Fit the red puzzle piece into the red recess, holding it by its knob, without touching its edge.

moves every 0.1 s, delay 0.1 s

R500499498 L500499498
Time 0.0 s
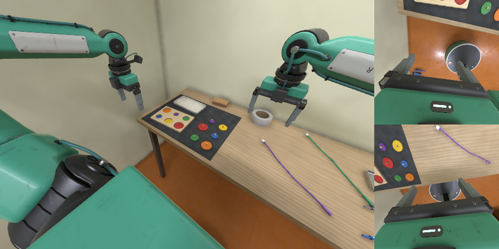C542 R571572341501600500580499440110e620526263 L443576369500600501580501440110e375508305

L500499499
L500500500
L499503502500499499500e497509506
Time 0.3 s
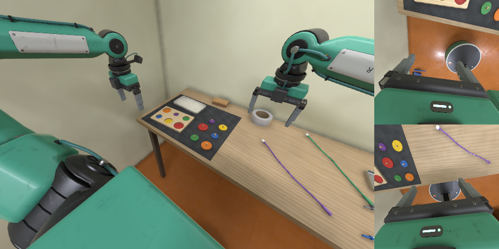C542 R571572341501600500580499440110e620526263 L443576369500600501580501440110e375508306

L499505505500498498500e494515508
R500499499 L498508508500497497500e494519510
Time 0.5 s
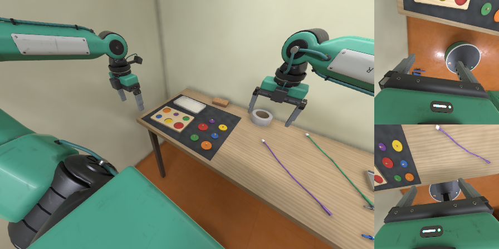C542 R571572341501600500580499440110e620526263 L443577370501600500580500441110e374509306

L499511510499497496500e493524513
L500514511499497496500e493529516
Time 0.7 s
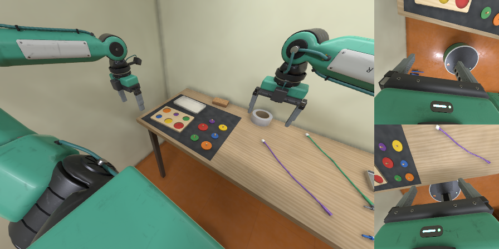C542 R571572341501600500580499440110e620526263 L442580373504600500582496443110e372516309

L501517514499497496500e494533518
L504520515498496496500e496538522
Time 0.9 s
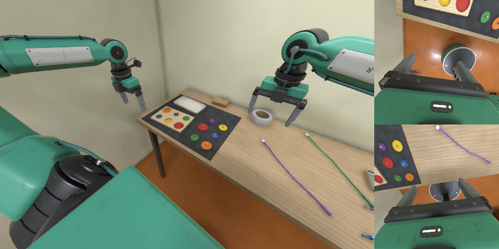C542 R571572341501600500580499440110e620526263 L442584377508600499583493445110e370523313

L508523516498496496500e498542524
L512525517498497496500e502543526
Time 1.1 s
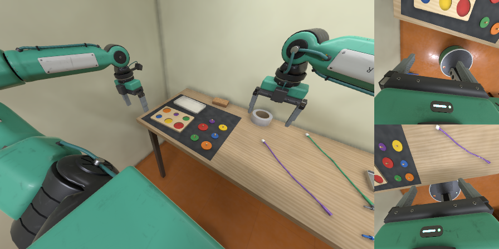C542 R571572341501600500580499440110e620526263 L443588379510599497584490447110e370528315

L516528518497497496500e506547529
L522529518497498496500e511546531
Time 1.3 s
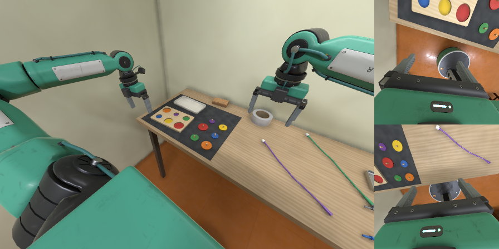C542 R571572341501600500580499440110e620526263 L447596385514599495586485450110e371542324

L528530517497499498500e517544533
L533530516497499499500
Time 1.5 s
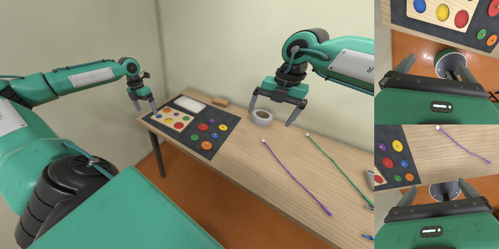C542 R571572341501600500580499440110e620526262 L453603389516598492586482452110e374551331

L538528515498500499500e528543535
L542524514499501500500e533537534
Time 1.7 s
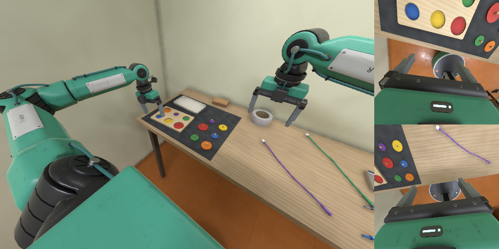C542 R571572341501600500580499440110e620526262 L459609392517598490586480453110e377557335

L546522512499502501500e538530534
L550519510500503502500e541528532
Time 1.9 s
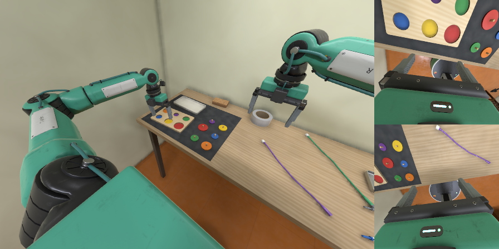C542 R571573341501600499580499440110e620526262 L469614395517598489585480452110e384565342

L551515508501503503500e546525531
L551511506502503503500e547519528
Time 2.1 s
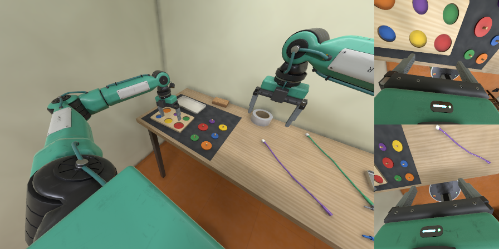C542 R571572341501600500580499440110e620526262 L480618397515598488584481450110e393571349

L550508504503503504500e546511525
L548504503504503504500e545506522
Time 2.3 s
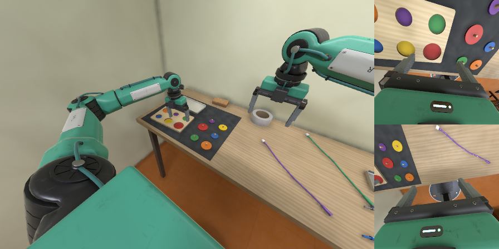C542 R571572341501600499580499440110e620526262 L494621399510599489584485447110e408576358

L545501501504503504500e543506518
L542499500504503504500e542502516
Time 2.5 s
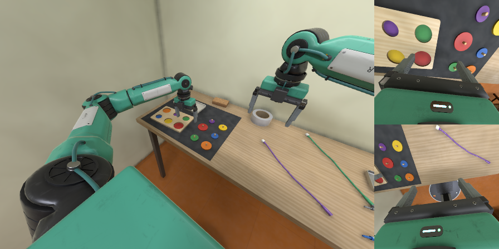C542 R571572341501600499580499440110e620526262 L502622400508599491583489445110e413576360

L537498499504503503500
L532496499504503503500
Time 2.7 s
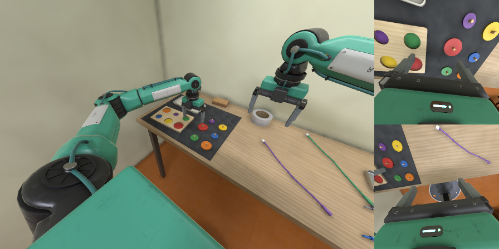C542 R571572341501600499580499440110e620526262 L511622400505600494582493443110e422577364

L527495498504502503500e530498508
L522495498504502502500e523496506
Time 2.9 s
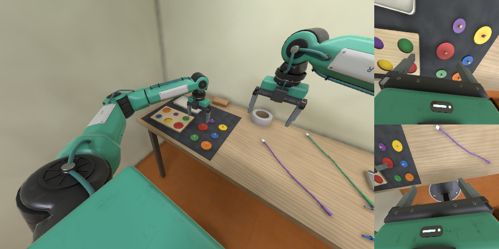C542 R571572341501600499580499440110e620526262 L519621399501600497581497441110e432576367

L515496498503501501500e517497504
L509497498502501501500
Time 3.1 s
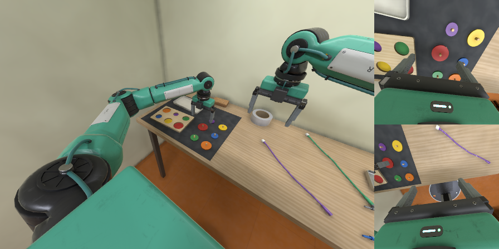C542 R571572341501600499580499440110e620526262 L523621399500600499580499440110e435575368

L504498498
hold
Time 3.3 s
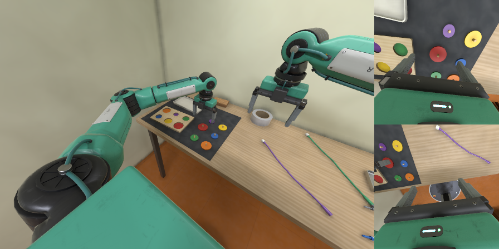C542 R571572341501600500580499440110e620526262 L524620399500600500580500440110e436575368

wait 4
L500498498
hold
L500498498
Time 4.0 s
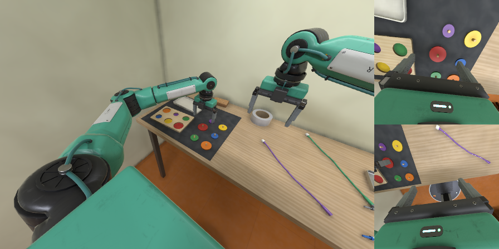C542 R571572341501600499580499440110e620526262 L524620399500600500580500440110e436575368

hold
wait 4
L500502498500500500460
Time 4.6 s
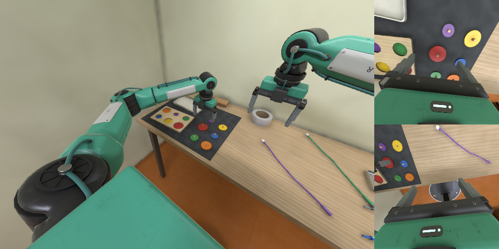C542 R571572341501600499580499440110e620526262 L524620399500600500580500440110e436575368

L500506496500500500460
L500512494500500500460
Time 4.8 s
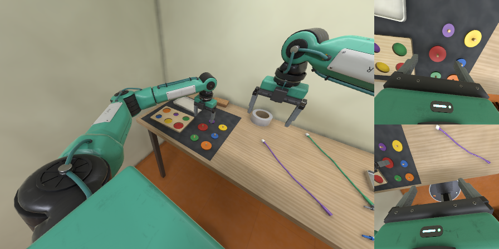C542 R571572341501600499580499440110e620526262 L524622398500600500580500440074e436576368

L500516494500500500460
L500517495500500500470
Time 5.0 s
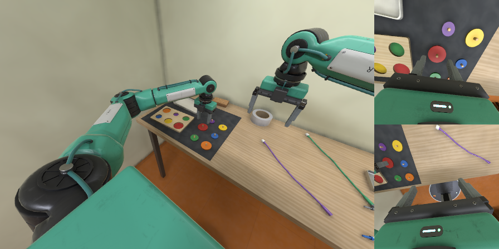C542 R571572341501600499580499440110e620526262 L524625398500600500580500439045e436577368

L500516497
L500514498
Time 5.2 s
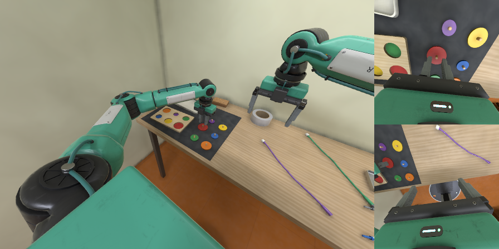C542 R571572341501600499580499440110e620526262 L524629397500600500580500439025e436579367

L500511498
L500507498
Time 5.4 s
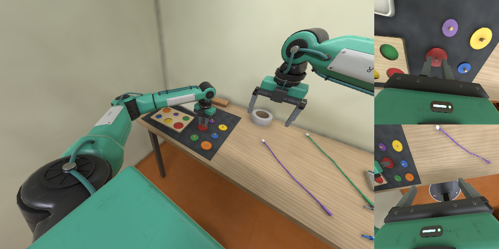C542 R571572341501600499580499440110e620526262 L524632397500600499580500439025e435580367

L500503499
hold
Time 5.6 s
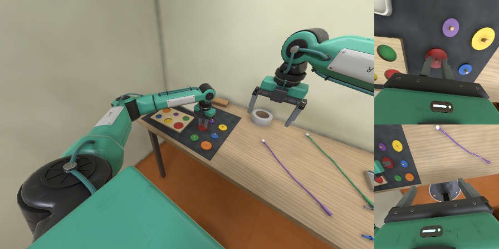C542 R571572341501600499580499440110e620526262 L524633397500600499580500439025e435581367

hold
L500499499
hold
L500499499501499500475
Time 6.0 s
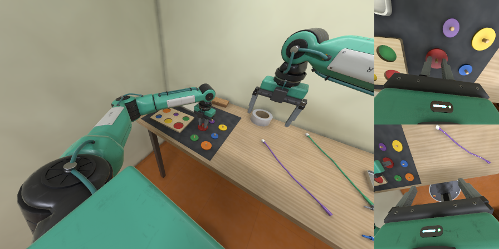C542 R571572341501600500580499440110e620526262 L524634397500600500580500439025e435581367

hold
L500499498500500500500
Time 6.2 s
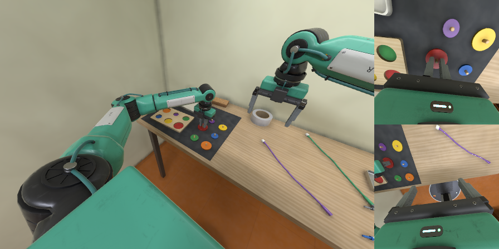C542 R571572341501600499580499440110e620526262 L524634397500600500580500440007e435581366

hold
L500498499
L500493499
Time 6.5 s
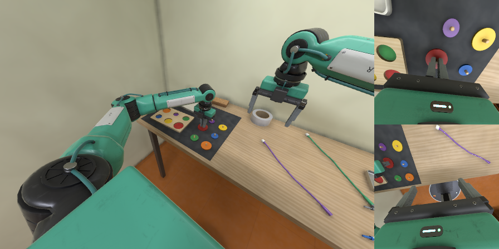C542 R571572341501600499580499440110e620526262 L524634397500600500580500440007e435581366

L499487499
L496478499501500499500
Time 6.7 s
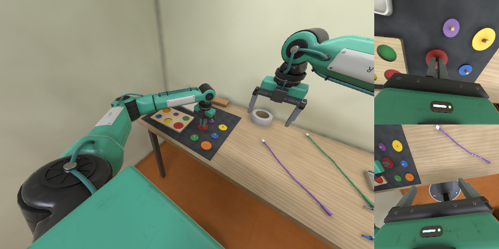C542 R571572341501600499580499440110e620526262 L524633397500600500580500440007e435581366

L490473499502500498500
L474478500503500498500
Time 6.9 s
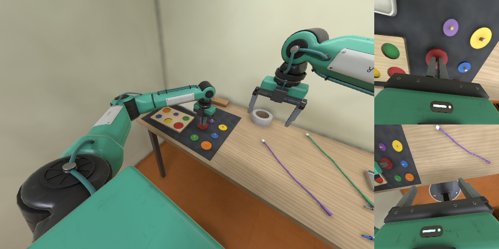C542 R571572341501600499580499440110e620526262 L522627397501600501580500440007e432578366

L459488500503500498500e459488491
L452495501503500497500
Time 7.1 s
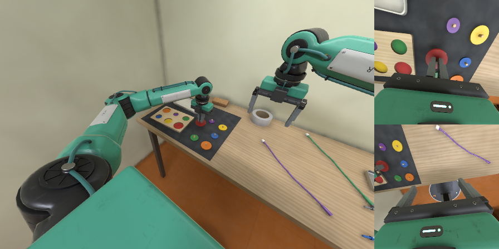C542 R571572341501600499580499440110e619526262 L515623397503600504580500440007e422575364

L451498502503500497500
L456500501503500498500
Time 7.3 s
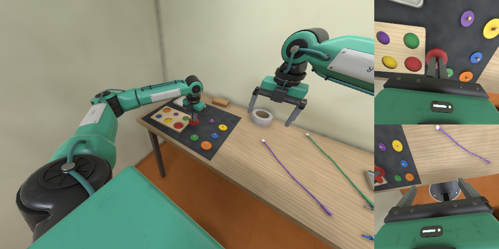C542 R571572341501600499580499440110e620526262 L507622398505600506580500440007e417574362

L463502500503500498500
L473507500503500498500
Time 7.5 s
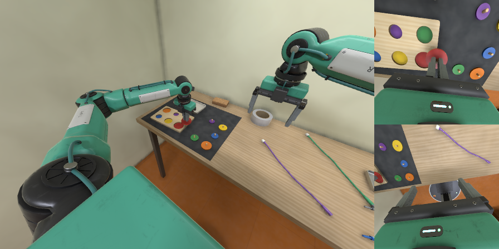C542 R571572341501600500580499440110e620526262 L495623398507599509580500440007e404572356

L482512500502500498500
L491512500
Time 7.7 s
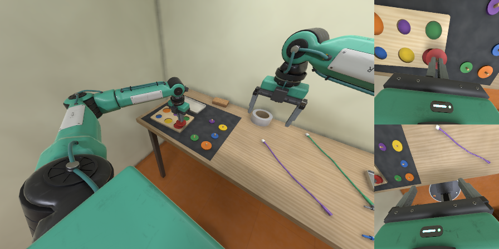C542 R571572341501600500580499440110e620526262 L490624399508599511580500440000e401571355

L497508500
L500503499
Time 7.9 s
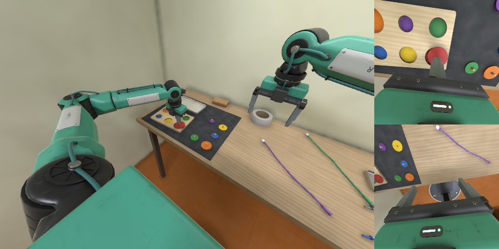C542 R571572341501600500580499440110e620526262 L488627399509599511580499440000e399571353

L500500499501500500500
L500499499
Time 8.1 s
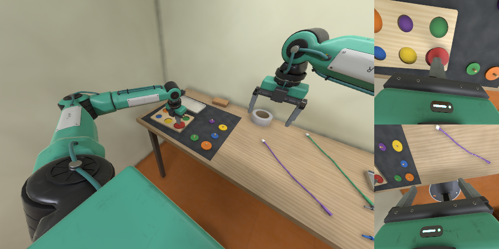C542 R571572341501600499580499440110e620526262 L488628399509599511580499440000e398571353

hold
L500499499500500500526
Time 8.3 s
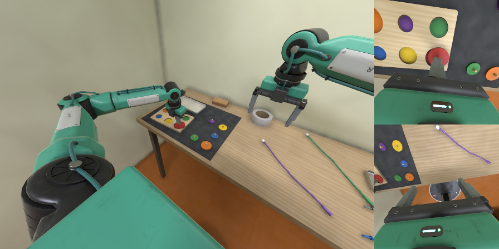C542 R571572341501600500580499440110e620526263 L488628399509599512580500440000e398571353

L500497499499500501500
L501496498498500502500
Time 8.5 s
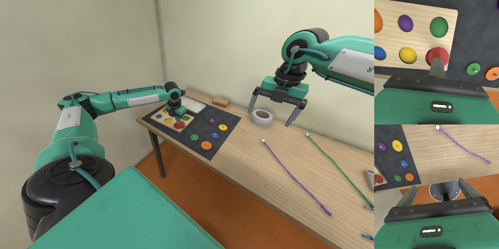C542 R571572341501600499580499440110e620526262 L488628399509599511580500440014e398571353

L503495499497500502500
L505496499496500503500
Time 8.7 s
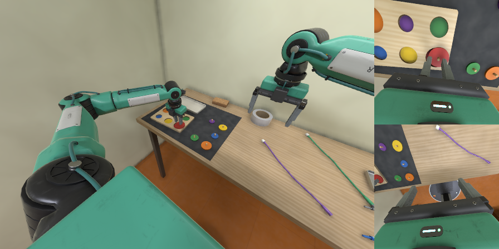C542 R571572341501600499580499440110e620526262 L488628399508599510580500440026e399571353

L504498498497500503500
hold
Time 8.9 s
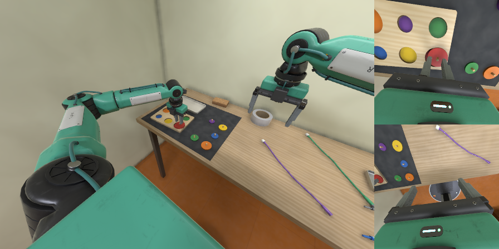C542 R571572341501600500580499440110e620526262 L489627399506600507580500440026e401572355

hold
hold
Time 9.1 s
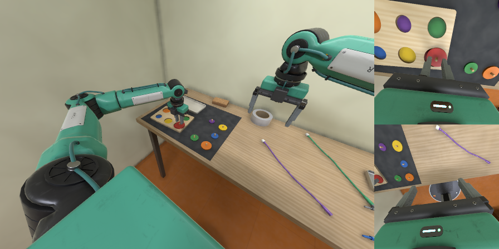C542 R571572341501600499580499440110e620526262 L489627399504600506580500440026e402572355

hold
hold
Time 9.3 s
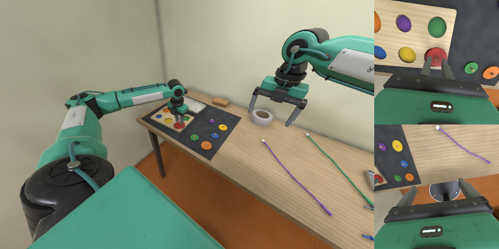C542 R571572341501600500580499440110e620526262 L489627399504600506580500440026e402572355

L500502499498500498500
L500505498496501497500
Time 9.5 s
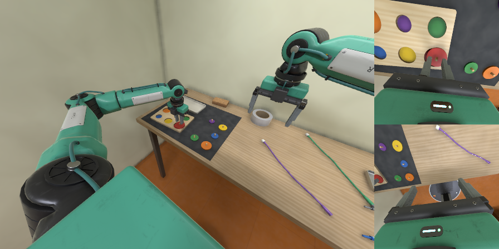C542 R571572341501600500580499440110e620526262 L489627399505600505580499440026e402572355

L500506498496501496500
L500506498496500496500
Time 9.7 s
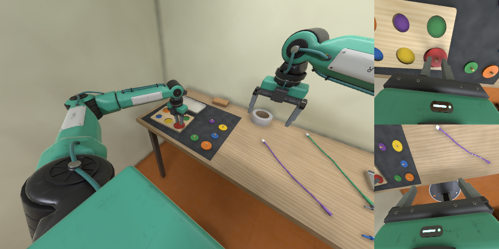C542 R571572341501600499580499440110e620526262 L489629399508600501579494439026e401573355

L500504498
L500501499
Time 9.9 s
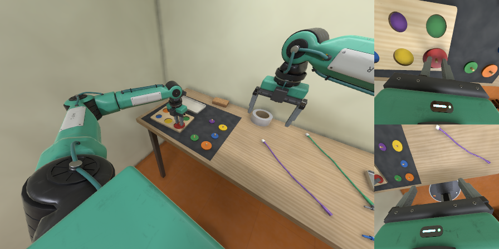C542 R571572341501600499580499440110e620526262 L489631398510599499579491440026e401573355

L500500499
hold
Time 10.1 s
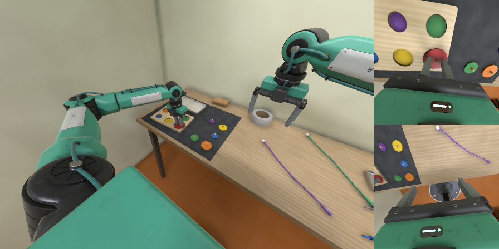C542 R571572341501600500580499440110e620526262 L489631399510599499579491440026e401573355

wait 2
L500499498500500500474
hold
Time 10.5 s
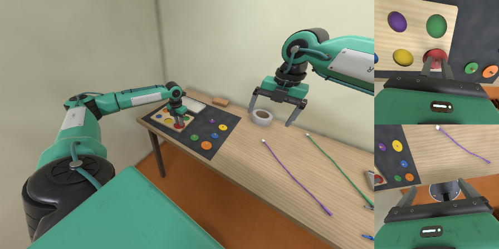C542 R571572341501600499580499440110e620526262 L489631399510599499579491440026e401573355

L500498499
hold
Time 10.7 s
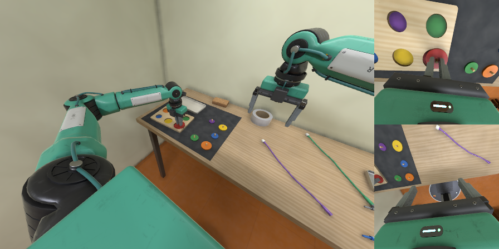C542 R571572341501600499580499440110e620526262 L489631398510599499579491440007e401573355

hold
hold
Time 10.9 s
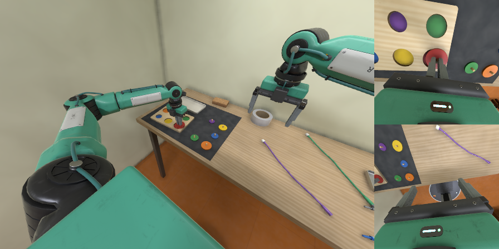C542 R571572341501600499580499440110e620526262 L489631399510599499579491440007e401573355

L500498499
L500496499501500500500
L499495499503500500500
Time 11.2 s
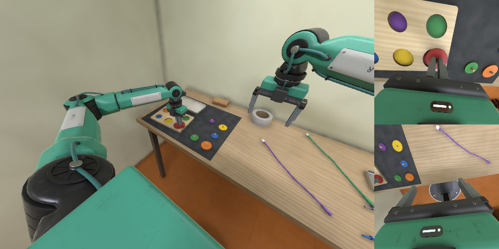C542 R571572341501600499580499440110e620526262 L489631399510599499579491440007e401573355

L498494500506500501500
L497494501508500501500
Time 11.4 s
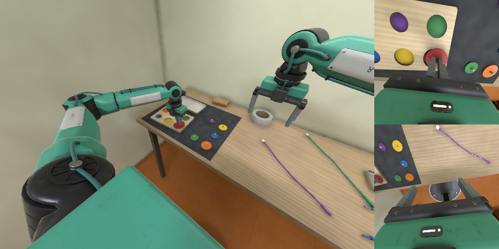C542 R571572341501600499580499440110e620526262 L489629399510599503579494439007e400572354

L497496501507499501500
L498498500505499500500
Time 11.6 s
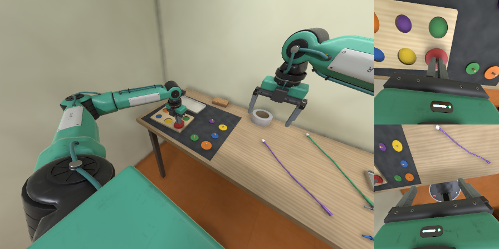C542 R571572341501600500580499440110e620526262 L488628399509599509580498439007e399572353

L499498499502500500500
L500498499
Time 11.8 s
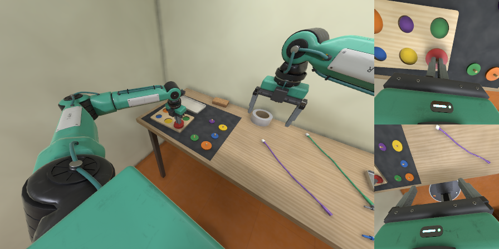C542 R571572341501600500580499440110e620526262 L488628399509599511580499440007e398572353

hold
hold
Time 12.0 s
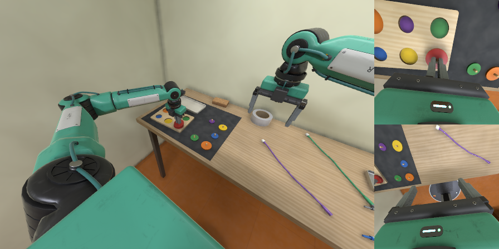C542 R571572341501600499580499440110e620526262 L488628400509599511580499439007e398572353

hold
L500500498
L500502498501500500500
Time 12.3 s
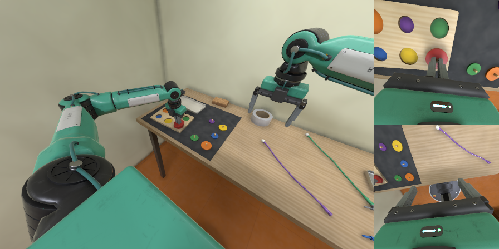C542 R571572341501600499580499440110e620526262 L488629399509599511580499439007e398572353

L499504497
L498503497501500500500
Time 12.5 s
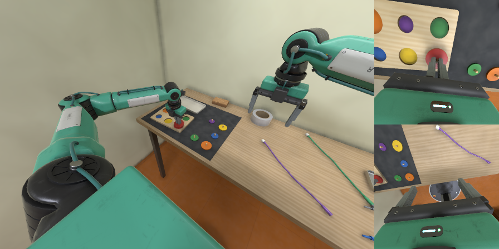C542 R571572341501600499580499440110e620526262 L488629399509599511580500439007e398572353

L498502497
L499502497500500501500
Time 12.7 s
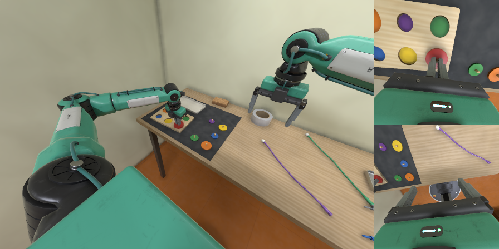C542 R571572341501600499580499440110e620526262 L487630399509599512580500439007e397572352

L500502498498500501500
L501501500495500504500
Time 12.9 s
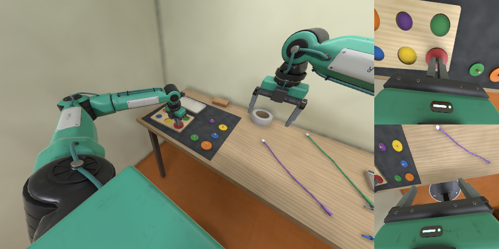C542 R571572341501600500580499440110e620526262 L487631398508599511580500439007e398572353

L501501500492500507500
L501502500493500506500
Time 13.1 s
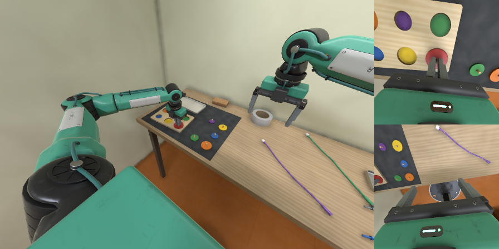C542 R571572341501600500580499440110e620526262 L487632399503600504580500439007e402573355

L501503499496500503500
L500501499
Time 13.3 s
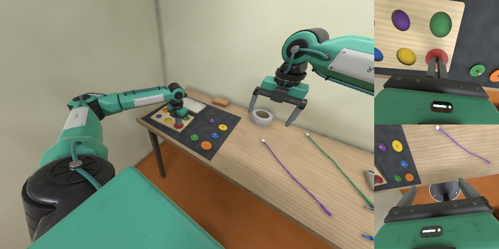C542 R571572341501600499580499440110e620526262 L487633399501600501580500439007e403574355

hold
hold
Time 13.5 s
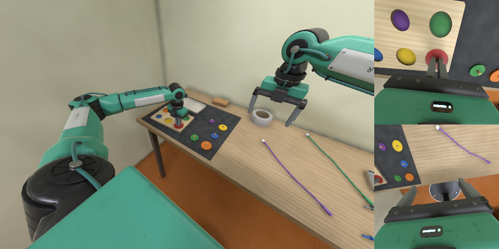C542 R571572341501600500580499440110e620526262 L487633399500600501580500439007e404574356

hold
L500500499500500500519
hold
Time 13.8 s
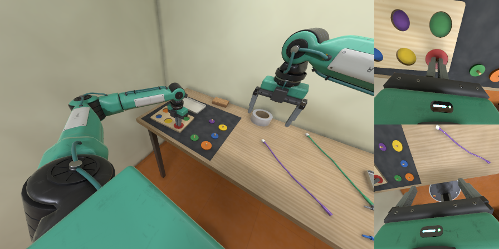C542 R571572341501600500580499440110e620526262 L487633399500600501580500439007e404574356

hold
hold
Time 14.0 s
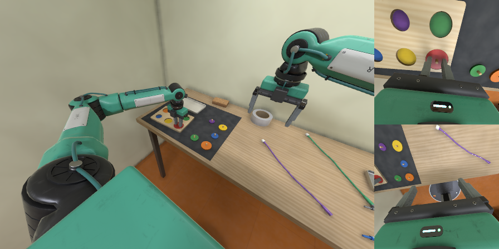C542 R571572341501600499580499440110e620526262 L487633399500600501580500439026e404574356

L500495498
L500489498
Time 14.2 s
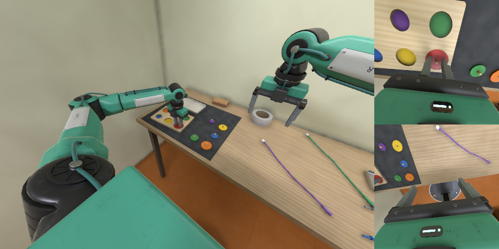C542 R571572341501600499580499440110e620526262 L487633399500600501580500439026e404574356

L500479498501500500540
L499467497500500500540
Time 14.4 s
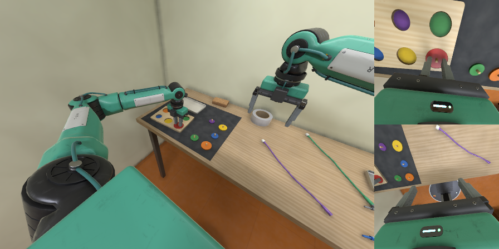C542 R571572341501600499580499440110e620526262 L487630399500600501580500439026e403573356

L496460493500500500540
L492458489500500500540
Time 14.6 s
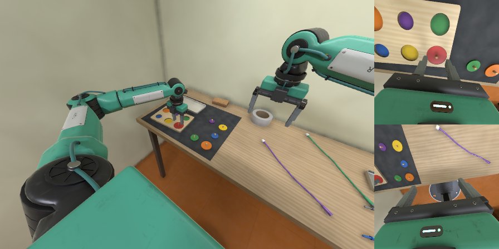C542 R571572341501600499580499440110e620526262 L487624398500600501580500439057e403572356

L491464488500500500538
L494475490e495491498
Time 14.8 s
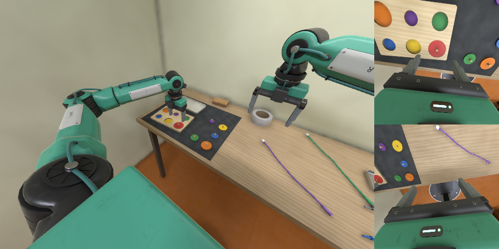C542 R571572341501600499580499440110e620526262 L485613396501600501580500439104e400569355

L496486493e499492500
Le501497501
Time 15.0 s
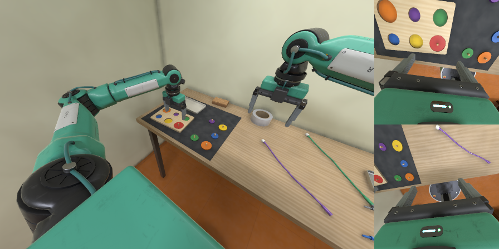C542 R571572341501600500580499440110e620526262 L484609394501600501580500439109e399567354

hold
L500499499
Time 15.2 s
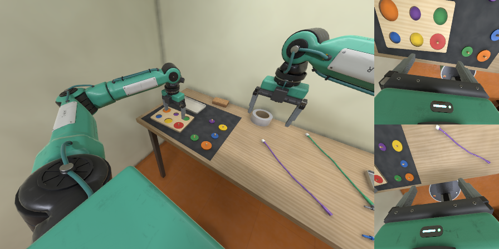C542 R571572341501600499580499440110e620526262 L483608394501600501580500439109e399566354

hold
hold
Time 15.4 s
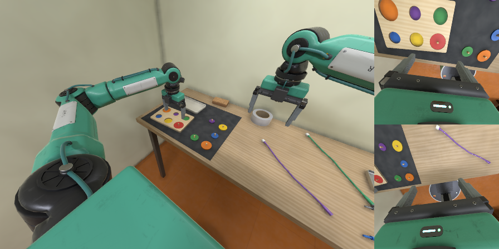C542 R571572341501600499580499440110e620526262 L483608394501600501580500439109e399566354

hold
hold
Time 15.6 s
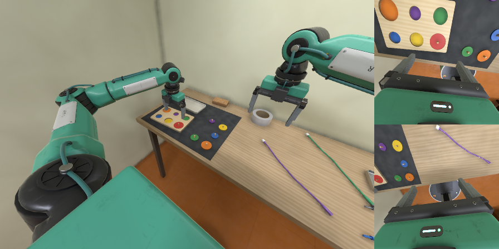C542 R571572341501600500580499440110e620526262 L483608394501600501580500439109e399566354

hold
hold
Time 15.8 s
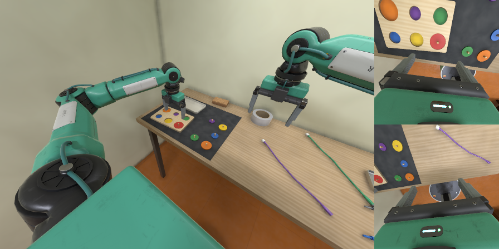C542 R571572341501600499580499440110e620526262 L483608394501600501580500439109e399566354

hold
hold
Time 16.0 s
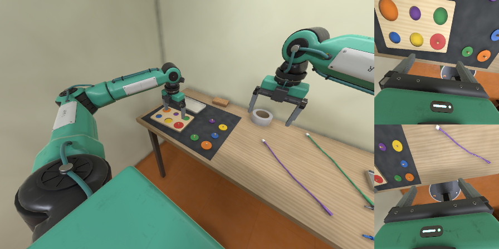C542 R571572341501600499580499440110e620526262 L483608394501600501580500439109e399566354

done
